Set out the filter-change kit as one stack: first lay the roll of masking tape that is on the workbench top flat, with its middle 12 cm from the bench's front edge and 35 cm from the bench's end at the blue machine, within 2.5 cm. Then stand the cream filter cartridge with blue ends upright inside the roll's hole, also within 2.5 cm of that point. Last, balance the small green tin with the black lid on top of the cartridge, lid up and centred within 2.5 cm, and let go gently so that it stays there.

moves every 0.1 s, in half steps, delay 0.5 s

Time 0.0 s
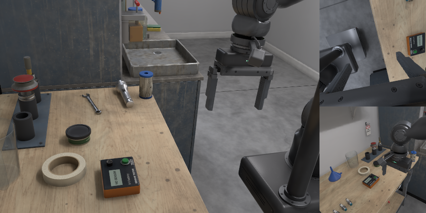C528 R547585413496600493403494478110e635514469

hold
R489504502500502500500
R473508505498506499500
R445518510496514499500
R418528515494522500500
R398538517492526499500
R390538518489526500500
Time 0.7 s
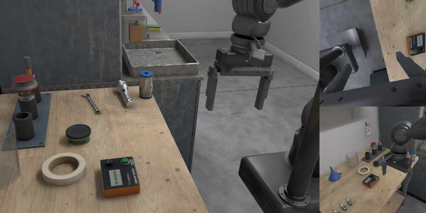C528 R546585413495600493403494478110e634514469

R389538520487526500500
R389538520487526502460
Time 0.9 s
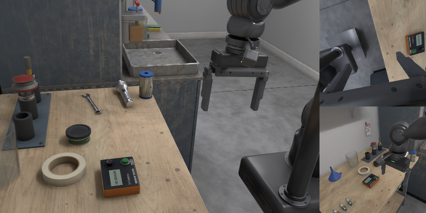C528 R542586414496600492402494482110e631514467

R389538520487526502460
R390538518487526502460
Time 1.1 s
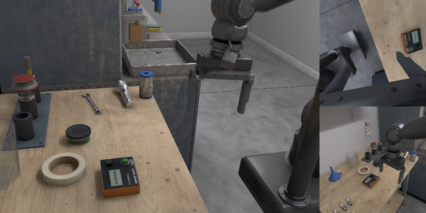C528 R532590416495599490401494491110e624515464

R387538519487526502500e416530479
R388538517486526503460e418534481
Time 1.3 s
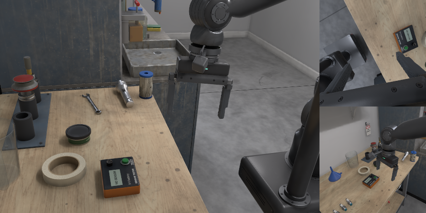C528 R518595418494599485400495503110e616516461

R390538518486524503460e416538485
R389536520486524503466
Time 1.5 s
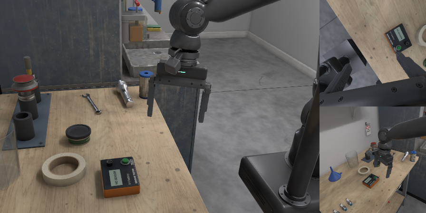C528 R506599420492598481401495512110e607518459

R387536519486522503500
R388536517486522503500
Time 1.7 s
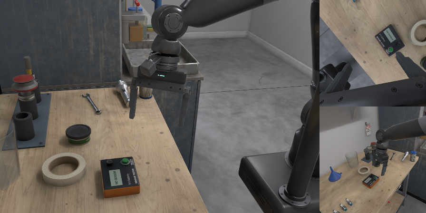C528 R495603422490597478402495521095e599521457

R390538518486520503500
R390538518488520504500
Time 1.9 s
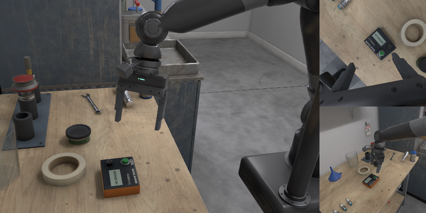C528 R484607424488596474405496530077e590525455

R389540520488518504500
R390542518488516504500
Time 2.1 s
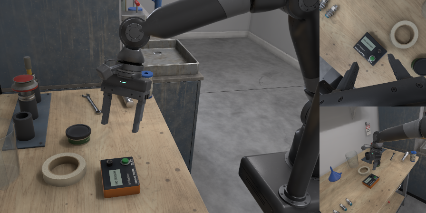C528 R473610426485594470407496537059e581530454

R400548517490516503500
R416554510492512504500
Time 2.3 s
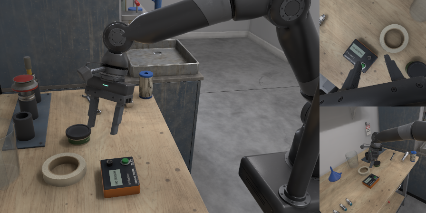C528 R464613427482593468409497542056e572536455

R442552507495508502500
R469542504
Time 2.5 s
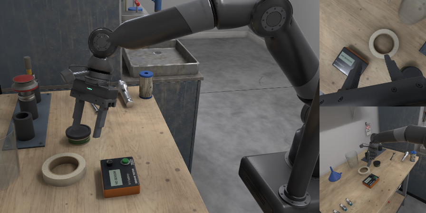C528 R453617429479592466412498548056e564543456

R489524502497502501500
hold
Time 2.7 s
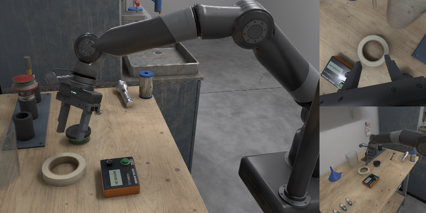C528 R440623431476590464416500554056e555552457

hold
hold
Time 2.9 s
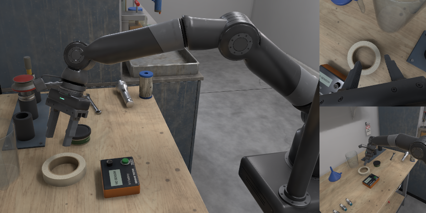C528 R436628432475589463417500555056e550559458

hold
R501514496
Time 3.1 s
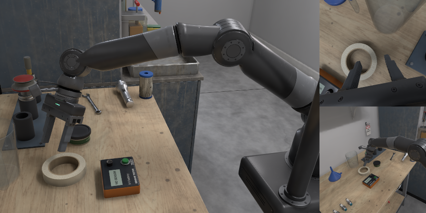C528 R434631432475589462417500556056e548561458

R501532492
R498548487
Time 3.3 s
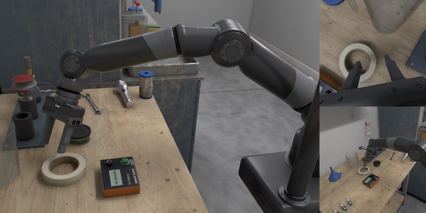C528 R434631432474589462417500556056e548561458

R498550489502500501500
R498542493
R497524497
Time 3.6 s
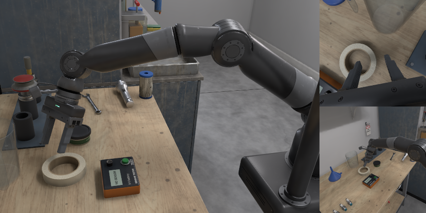C528 R434633432474589462417500556056e548561458

R498512499
hold
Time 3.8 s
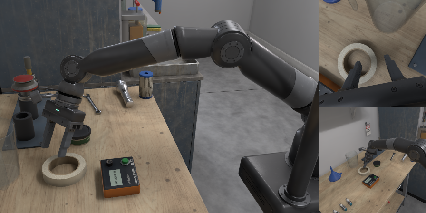C528 R434636431474589462417500556056e547562457

hold
hold
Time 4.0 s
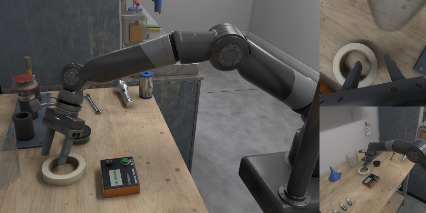C528 R434641430474589463417499556056e547564457

R500498500500500500460
R500498500500500500460
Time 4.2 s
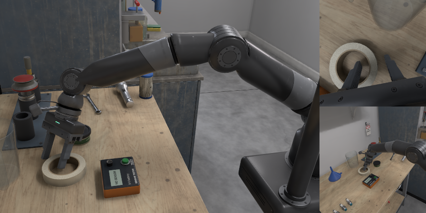C528 R434643430474589463417500556056e546565457

R500500500500500500460
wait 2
R500498500500500500466
hold
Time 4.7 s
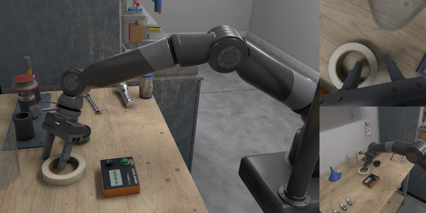C528 R434643430474589463417499556056e546564457

hold
hold
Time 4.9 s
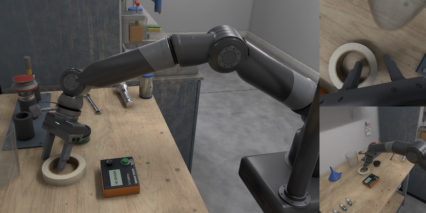C528 R434643430474589463417500556047e546565457

hold
R500496500500500500493
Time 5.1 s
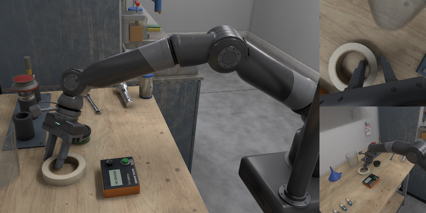C528 R434643430474589463417500556029e546565457

R502486501500500500504
R500468500
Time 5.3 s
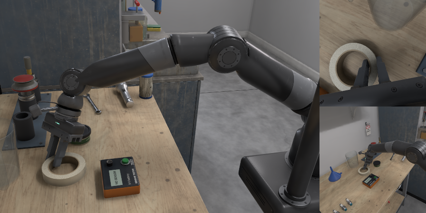C528 R434643430474589463417500556019e546565457

R500448500
R500444500
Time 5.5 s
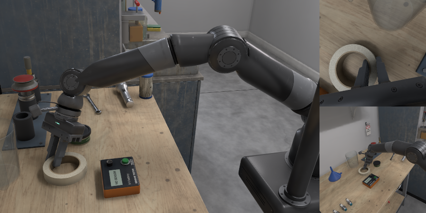C528 R434643430474589463417499556019e546565457

R502450501
R500468500
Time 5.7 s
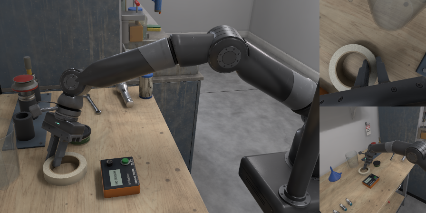C528 R434641430474589463417499556019e546564457

R500484500498500499500
hold
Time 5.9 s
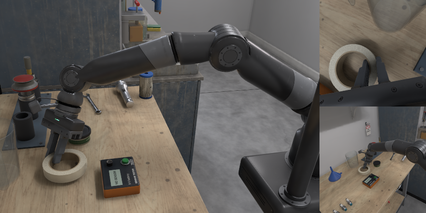C528 R434636430474589463417499556019e547563457

hold
R506486506500502500500
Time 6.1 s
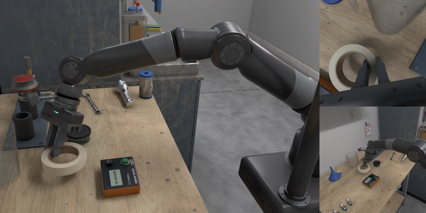C528 R434632430474589463417499556019e548562457

R515474518500506500500
R536468543500514500500
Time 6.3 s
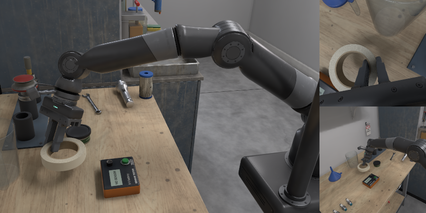C528 R434630430474589462417500556019e548561457

R555476566500522500500e561424509
R568484584500528500500
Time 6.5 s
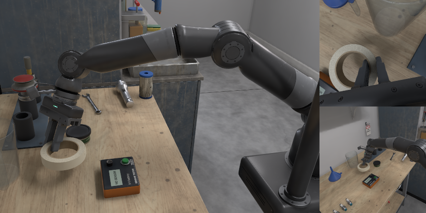C528 R434630430474589462417500556019e548561457

R572494585501532498500
R572502589501534498500
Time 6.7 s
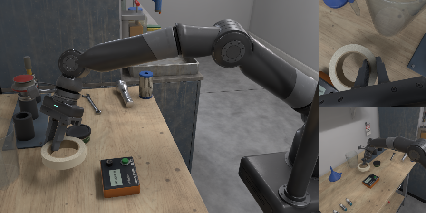C528 R435628431473589463418500558019e550559457

R572504589500536500500
R572504589498536499500
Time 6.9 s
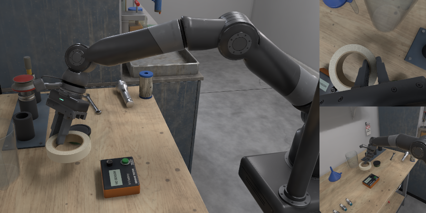C528 R440625437471589465423499563019e556551459

R572504589499538497500
R573506588501538498500
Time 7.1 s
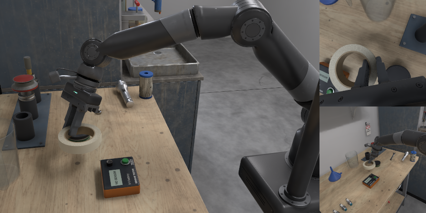C528 R449625448466589469432500573019e563543460

R573508588501538498500
R573512588500536500500
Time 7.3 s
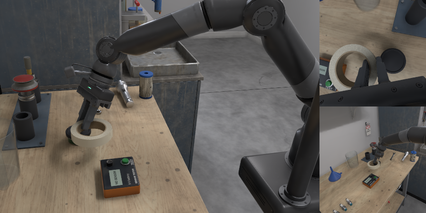C528 R454625455463589472439499579019e570537462

R569522586500534500500
R561538573501530498500
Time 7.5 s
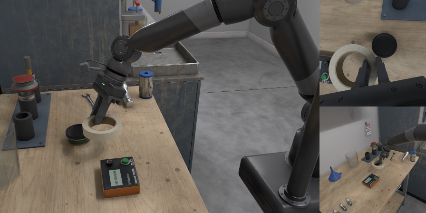C528 R463626466459589478453500588019e576532464

R547550557501526498500
R530552536501518498500
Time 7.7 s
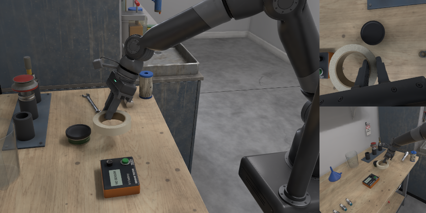C528 R469627473457589483462500593019e582529465

R516546521500510500500
R506536506
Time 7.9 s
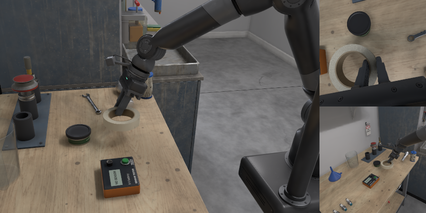C528 R476629481455589488474500596019e586526466

R501528503
R501518498
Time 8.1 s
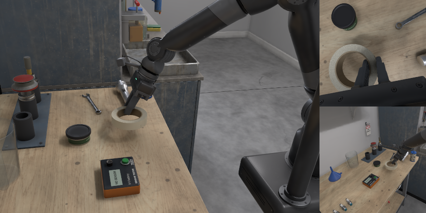C528 R482635489455589493485500599019e587525467

R500512500500500500525
hold
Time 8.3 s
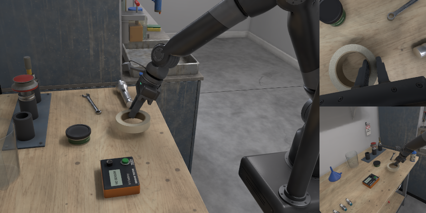C528 R483640490455589494487500599019e586526468

R500506500
hold
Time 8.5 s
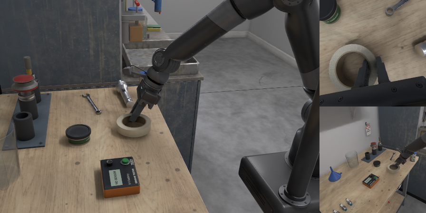C528 R483641490455589494487500599019e585527469

hold
hold
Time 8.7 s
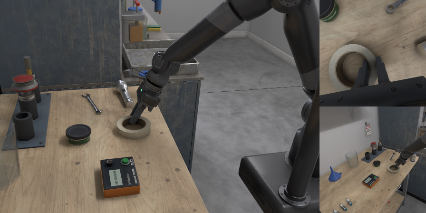C528 R483642490454589494487500599019e584527469

hold
hold
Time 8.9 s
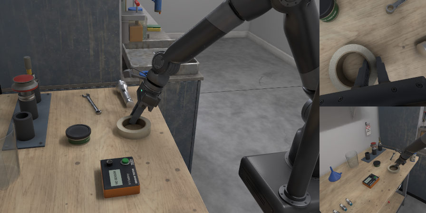C528 R483643490455589494487500599032e584527469

R500482500
R500462500500500500540
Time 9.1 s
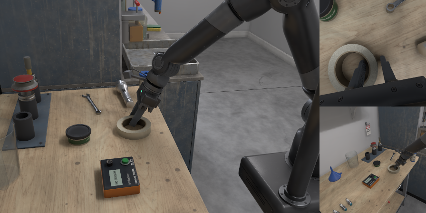C528 R483643490455589494487500599044e584527469

R502432511500502500540
R503412527500504500540
R508408554500510500540
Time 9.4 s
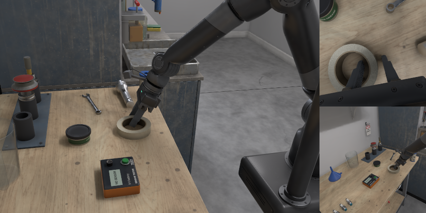C528 R483643490455589494487500599044e584527469

R512420574499514497540
R516436593499518497540
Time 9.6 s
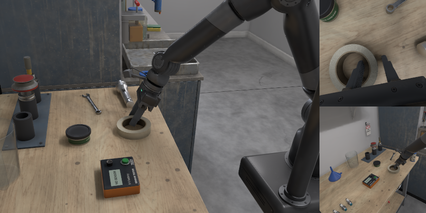C528 R483640490455589494487500599044e585526468

R517450602501520498533
R517460608501520498500
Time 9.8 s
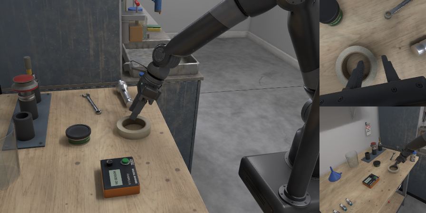C528 R483632492454589495489500599044e590524468

R516464610501520498500e493504514
R517470612500520500500e486506516
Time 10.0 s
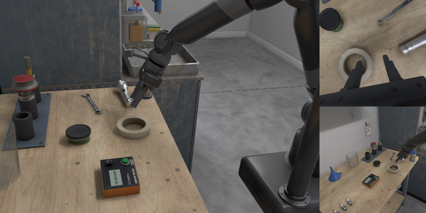C528 R485623499455589497493500600059e593523468

R519474609500520500500
R517488602500518500500
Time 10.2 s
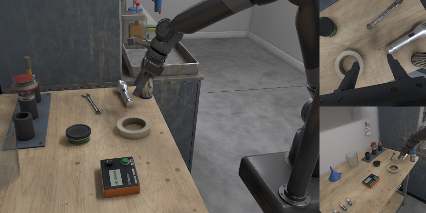C528 R487617512455590501502500600081e594522470

R515504584501516498500
R510518555
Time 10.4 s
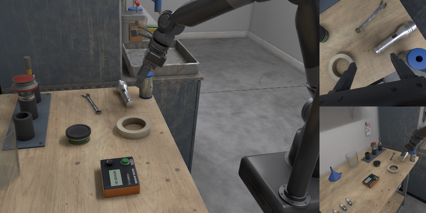C528 R488613523456590504509500600092e594522472

R503522527500504500500
R502514507
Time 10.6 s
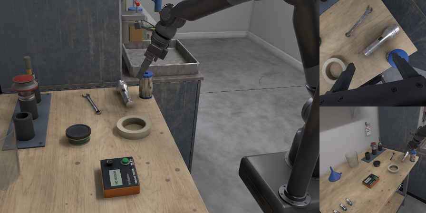C528 R490612532456590506514501599092e592523474

R499508502
R500500500
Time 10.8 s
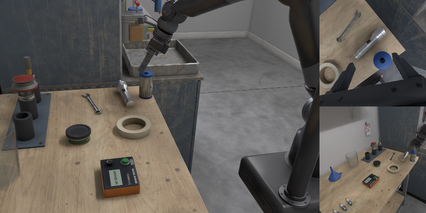C528 R492612542457590509521500598092e590524476

hold
hold
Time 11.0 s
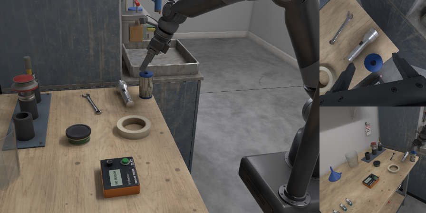C528 R492614544457590509521501598092e588525478

hold
R500518494
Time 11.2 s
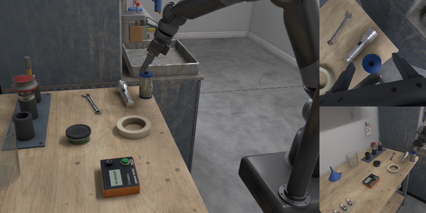C528 R492615544457590509521501598092e588525478

R498538487
R496558488501500498500
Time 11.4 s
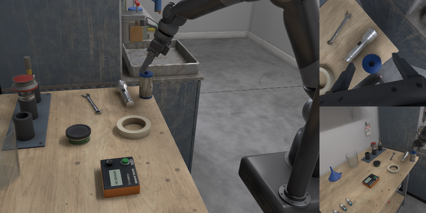C528 R492615544457590509521501598092e588525478

R493560495503500499500
R494550500
R497532501
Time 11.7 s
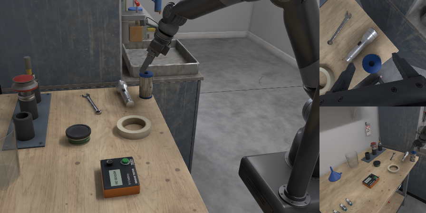C528 R492615544457590509521501598092e588525478

R498514499
hold
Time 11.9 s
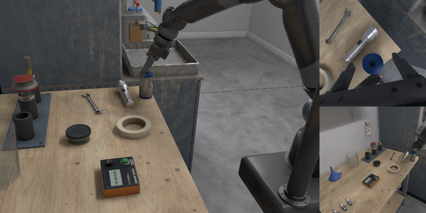C528 R491623542458590509521500598092e586526478

hold
hold
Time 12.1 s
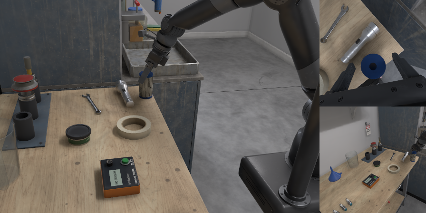C528 R491627542458590510521499598092e584528478

R500498500500500500460
R500500500500500500460
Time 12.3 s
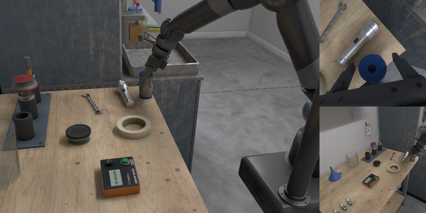C528 R490629542458590510521499598092e583528479

R500500500500500500460
hold
hold
R500498500500500500464
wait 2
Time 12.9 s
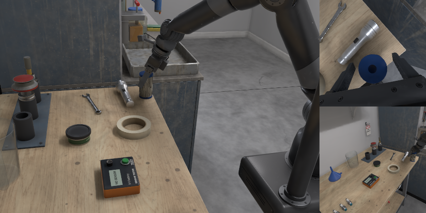C528 R490629542458590510521499598091e583528479

hold
hold
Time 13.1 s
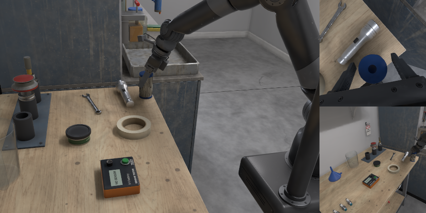C528 R490629542458590510521499598078e583528479

R500494500
R500486500
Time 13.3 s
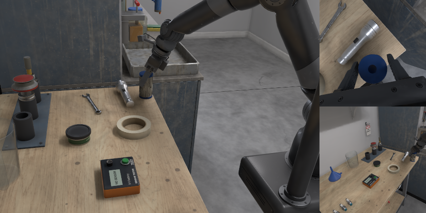C528 R490629542458590510521499598055e583528479

R501468498500500500492
R499448491500502500500
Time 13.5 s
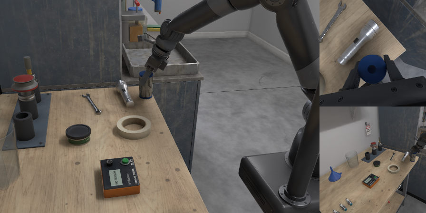C528 R490629542458590510521499598053e583528479

R499440485
R499452480500500500500
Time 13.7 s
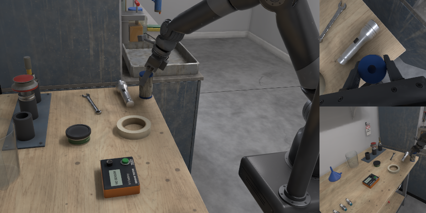C528 R490628542458590510521499598053e583528479

R500472483
R499488491500498500500
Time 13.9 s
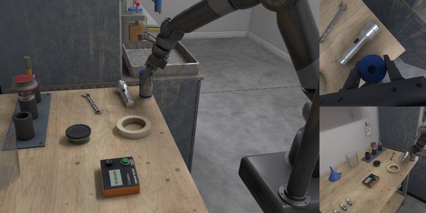C528 R490626542458590510521499598053e584528478

hold
hold
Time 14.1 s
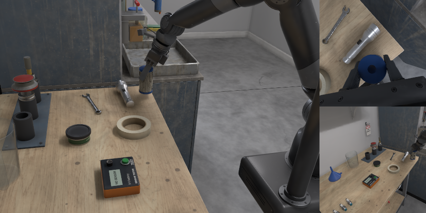C528 R490620541458590510522499598053e586526476

hold
R499490485500498500500
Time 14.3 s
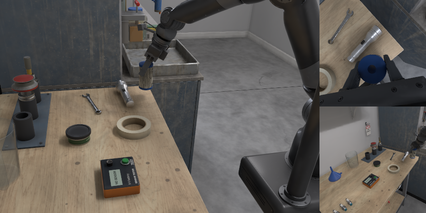C528 R490616539458590510522499598053e588525475

R496482464500494500500
R491480429500486500500
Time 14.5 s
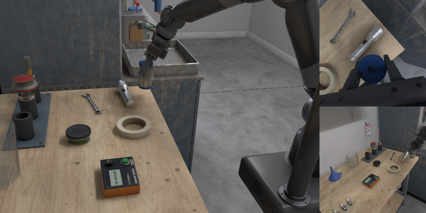C528 R490616539458590510521499598053e588525475

R489486400500482500500
R487492383500478500500
R486496378497476501500
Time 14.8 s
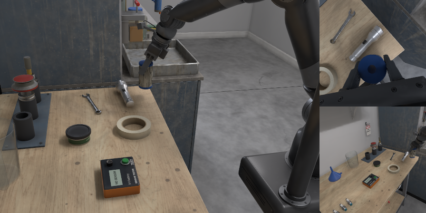C528 R490616539458590510521499598053e589525475

R486500378498476499500
R489500377498476499500
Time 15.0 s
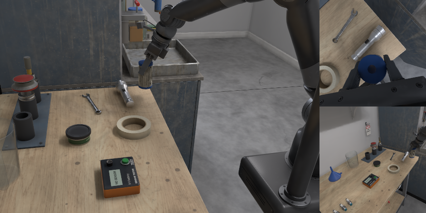C528 R490614534457590509519499598053e591524473

R486504378500476500500
R487510383499476502500
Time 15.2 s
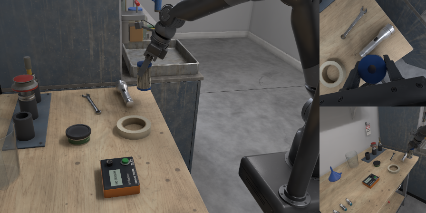C528 R488613520457590505510499600053e594522471

R488526396500478500500
R492540416498482499500e484506479
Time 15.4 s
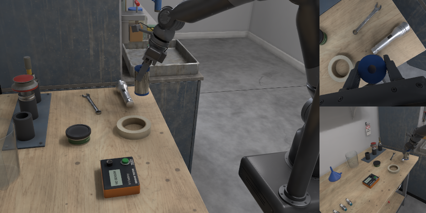C528 R487613511456590502503500600053e597521469

R494550451
R498550482
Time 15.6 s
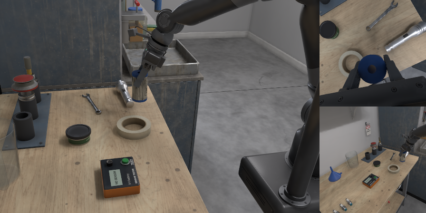C528 R486613499457590498495500600053e598521467

R501544498
R502532501
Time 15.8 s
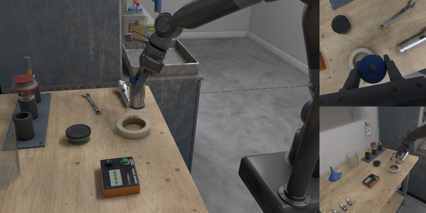C528 R484614487456590494487500599053e598521465

R502522501
R502514501
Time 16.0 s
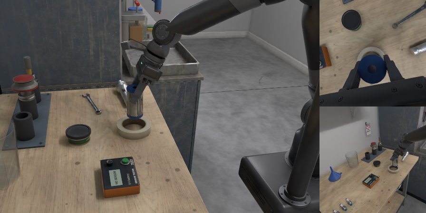C528 R483619480457590492481500598053e596522463

hold
hold
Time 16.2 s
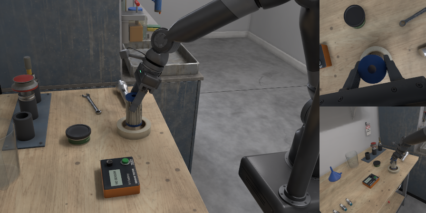C528 R483625478457590491481501598053e594523463

hold
hold
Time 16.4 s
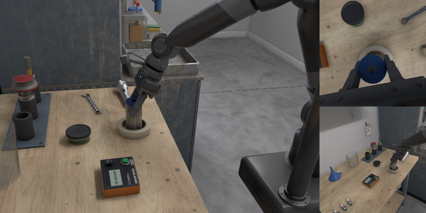C528 R483627478457590491481501598053e593523463

R500500500500500500535
hold
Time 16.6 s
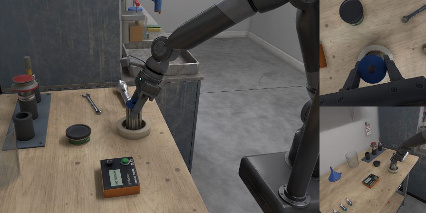C528 R484629478457590491481501598053e592523463

hold
R500498500
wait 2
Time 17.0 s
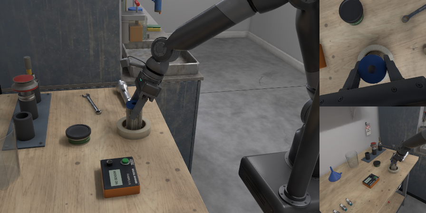C528 R484629478457590491481501598053e592523463

hold
hold
hold
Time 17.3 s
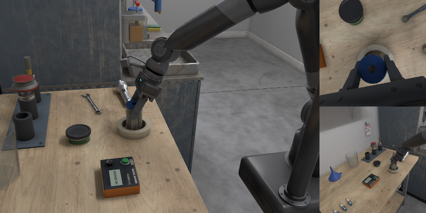C528 R484629478457590491481501598063e592523463

hold
R500484500
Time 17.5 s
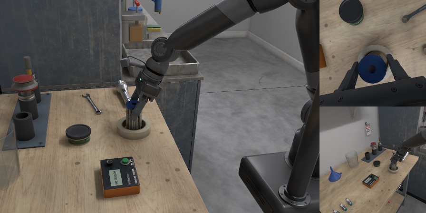C528 R484628478457590491481501598076e592523463

R498466499500500500522
R491448497500498500500
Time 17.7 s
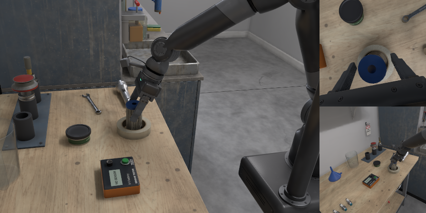C528 R484628478457590491481501598088e592523463

R478444490
R448456479501496503500
R420478467501492503500
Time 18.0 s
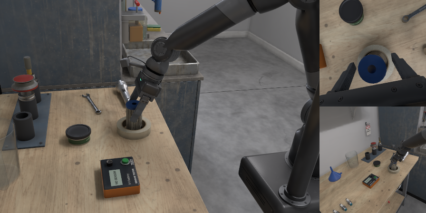C528 R484628478457590491481501598088e593523463

R402502461500492500500
R400514460499492502500
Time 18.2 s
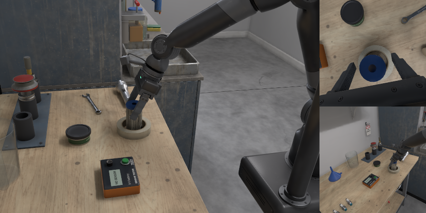C528 R483623478457590491481501598088e594522463

R398526457499492502500
R403532461501492503500
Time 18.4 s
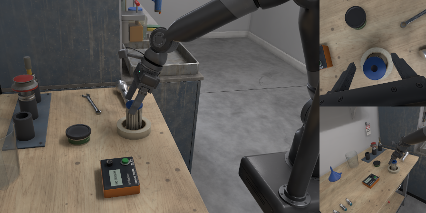C528 R481618477457590491480500598096e593523462

R415542465499494502500
R434546472499496504500
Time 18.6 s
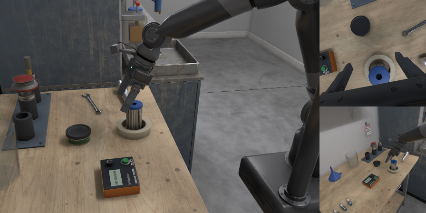C528 R469617473457590490477500597110e586527460

R459542485
R482530491
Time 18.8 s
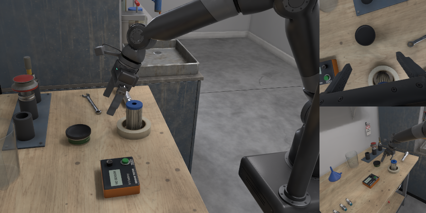C528 R461619470457590489474500597110e577532459

R496516501
hold
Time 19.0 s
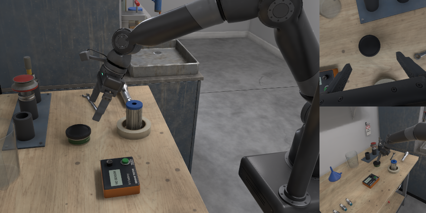C528 R452622466457590488472499596110e569538457

hold
hold
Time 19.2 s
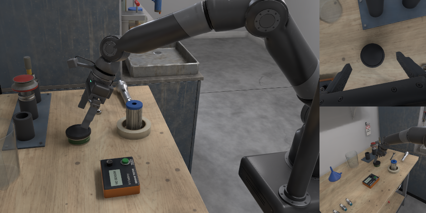C528 R446627463457589487471500596110e564542457

R497514497
R495532496
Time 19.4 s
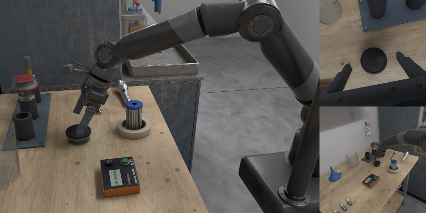C528 R444630463456589487471500596110e563543457

R493548495501500498500
R493548495
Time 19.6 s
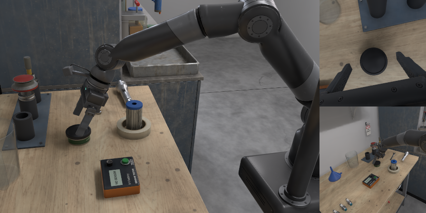C528 R444630463456589487471500596110e563543457

R493540495
R496526499
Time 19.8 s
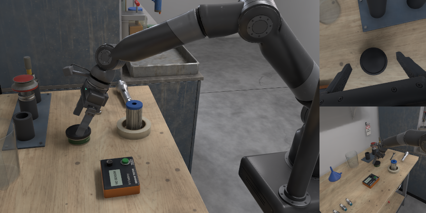C528 R444632462456589487471500596110e563543457

hold
hold
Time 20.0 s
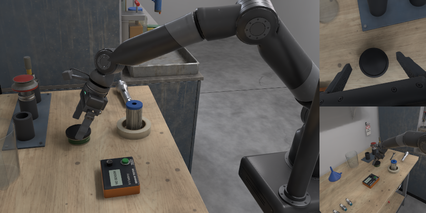C528 R443637462457589487471500596110e561545457

R500500500
R500500500
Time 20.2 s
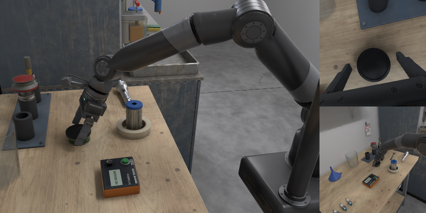C528 R442641462457589487471500596110e559547457

hold
R500498500500500500463
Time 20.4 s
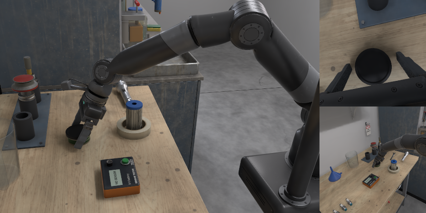C528 R442642462457589487471500596110e559548457

hold
hold
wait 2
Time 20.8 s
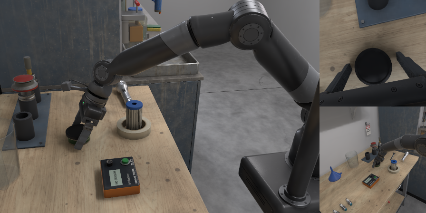C528 R442642462457589487471500596110e559548457

hold
hold
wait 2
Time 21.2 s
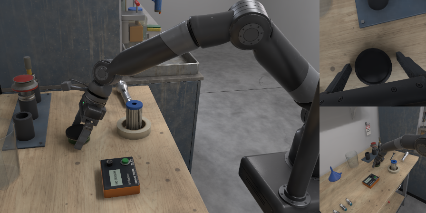C528 R442642462457589487471500596103e559548457

hold
R500494500500500500494
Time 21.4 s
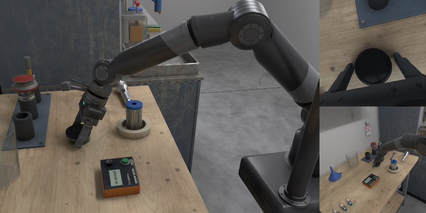C528 R442642462457589487471500596089e559548457

R500484500
R504462501
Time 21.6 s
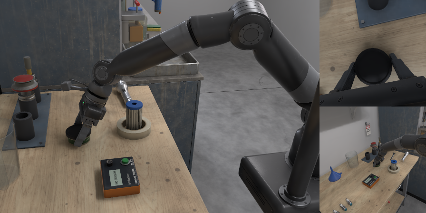C528 R442642462457589487471500596078e559548457

R508436503500498500500
R513428505
R519440507500500500500e527474495
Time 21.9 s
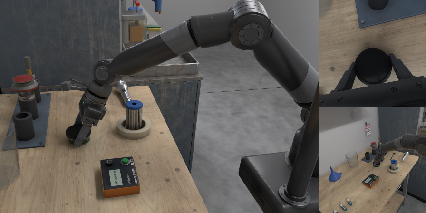C528 R442641462457589487471500596078e559548457

R517464506
R509484503
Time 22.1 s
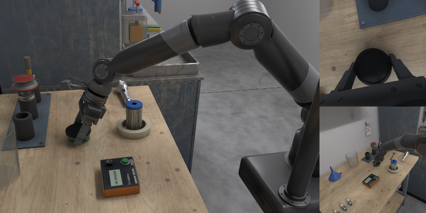C528 R443639462457589487471500596078e560547457

hold
hold
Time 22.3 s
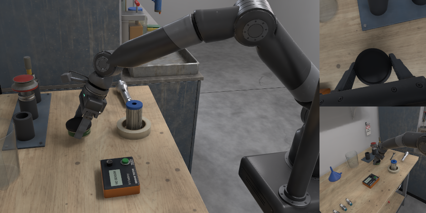C528 R444631462457589487470500595078e563544457

R500498500
R502496501
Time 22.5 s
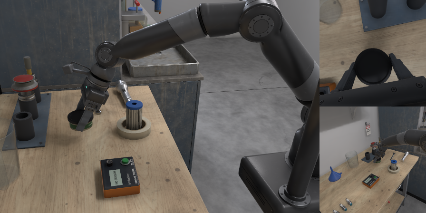C528 R446627463457589487470500595078e565542456

R515490505
R533480514500502500500
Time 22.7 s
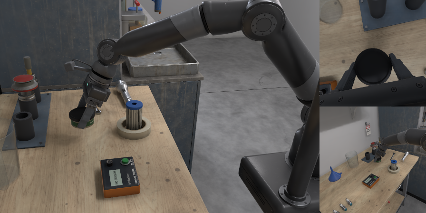C528 R446627463457589487470500596078e565542456

R561464526500504500500
R585454535500506500500
R598446539500508500500
R600448540498508499500
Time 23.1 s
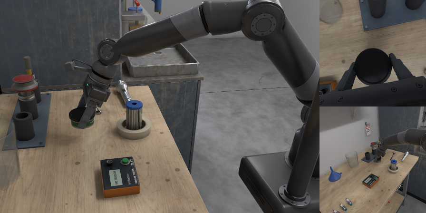C528 R447626463457589487470500595078e566541456

R598454541498508499500
R594464540500508500500
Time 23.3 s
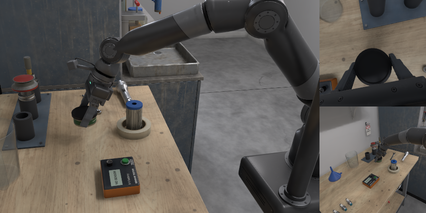C528 R452624465457589487472500596078e571537457

R577486529501506498500
R556506522501504498500
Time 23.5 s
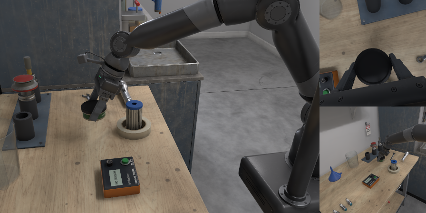C528 R462618469456589489474500597078e580530459

R529522513
R513524507500502500500
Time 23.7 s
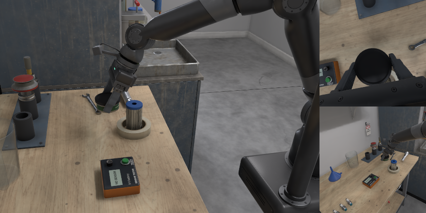C528 R472613474455589489477500597078e590525461

R500522500
R501516498
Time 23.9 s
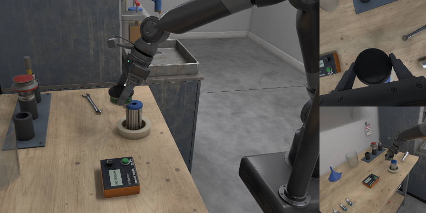C528 R480611477455589490479500598078e598521463

R500508500
hold
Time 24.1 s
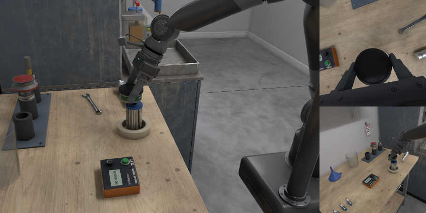C528 R483613478455589491480500598078e600520464

hold
hold
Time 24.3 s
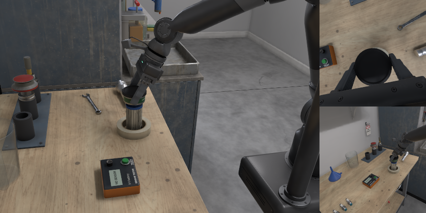C528 R484615479455589491480500598078e599520464

R498500499500500500532
hold
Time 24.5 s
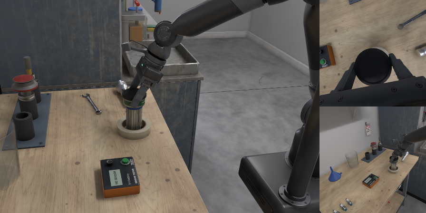C528 R484617478455589491481500598078e599521464

hold
hold
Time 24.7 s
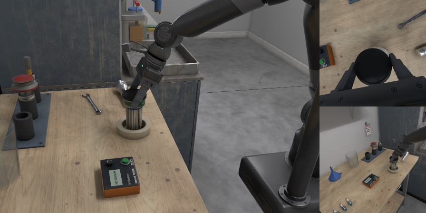C528 R484617479455589491481500598078e599521464

hold
hold
hold
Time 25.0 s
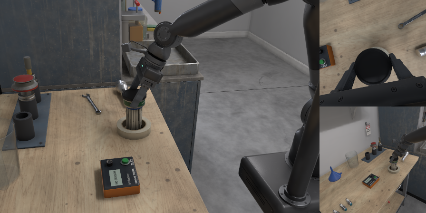C528 R484617479455589491481500598078e598521464

hold
R502494501
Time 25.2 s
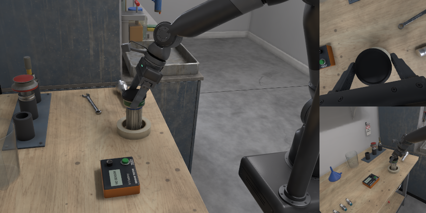C528 R484617478455589491481500598094e598521464

R504486501
R506468500
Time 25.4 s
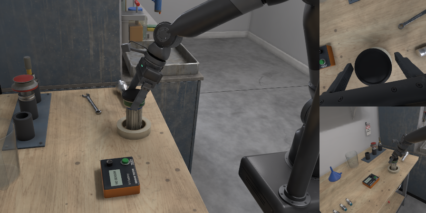C528 R484617478455589491481500598110e598521464

R508448501
R516426502
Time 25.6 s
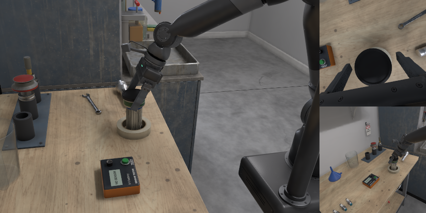C528 R484617478455589491481500598110e598521464

R526410505500498500500
R532406505
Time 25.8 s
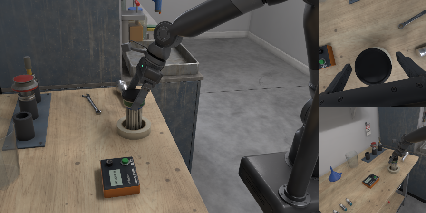C528 R484615479455589491481500598110e599520464

R535414508
R531432507
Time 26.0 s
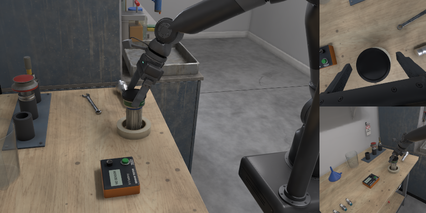C528 R485611479455589491481500598110e602519464

R524454504
R513476500
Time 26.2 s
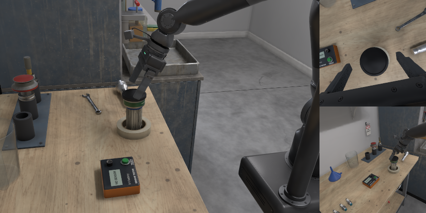C528 R488600479455589491480500598110e607518465

hold
hold
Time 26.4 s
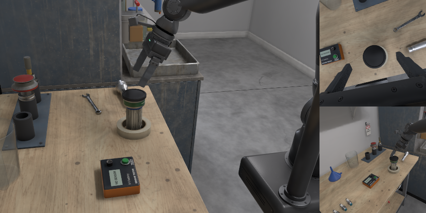C528 R492591480455589491480500598110e613516467

R500500500
R500500500500502500500
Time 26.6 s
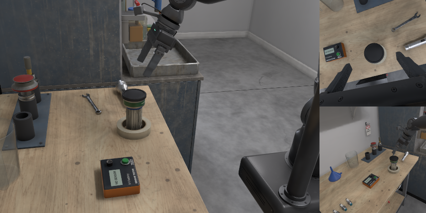C528 R493588480455589491480500598110e617516468

hold
R500500500
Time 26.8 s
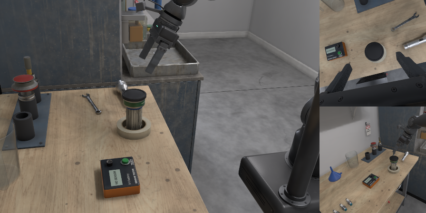C528 R494587480455589491480500598110e617515468

hold
hold
hold
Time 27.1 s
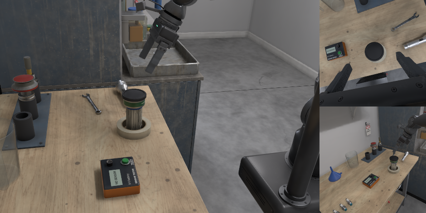C528 R494587480455589491480500598110e617515468

hold
hold
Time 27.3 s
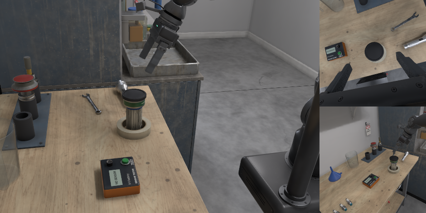C528 R494587480455589491481500598110e617515468

hold
hold
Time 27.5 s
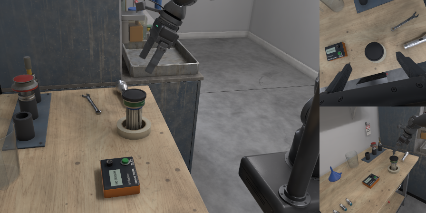C528 R494587480455589491481500598110e617515468

hold
hold
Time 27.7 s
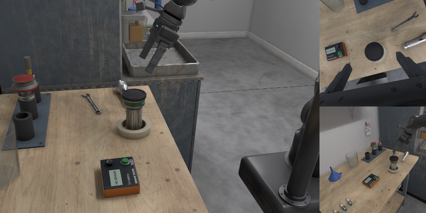C528 R494587480455589491481500598110e617515468

hold
hold
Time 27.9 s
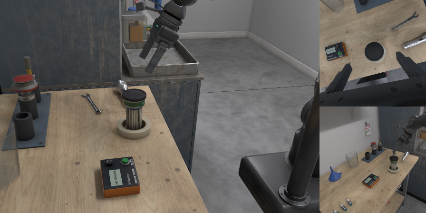C528 R494587480455589491481500598110e617515468

done
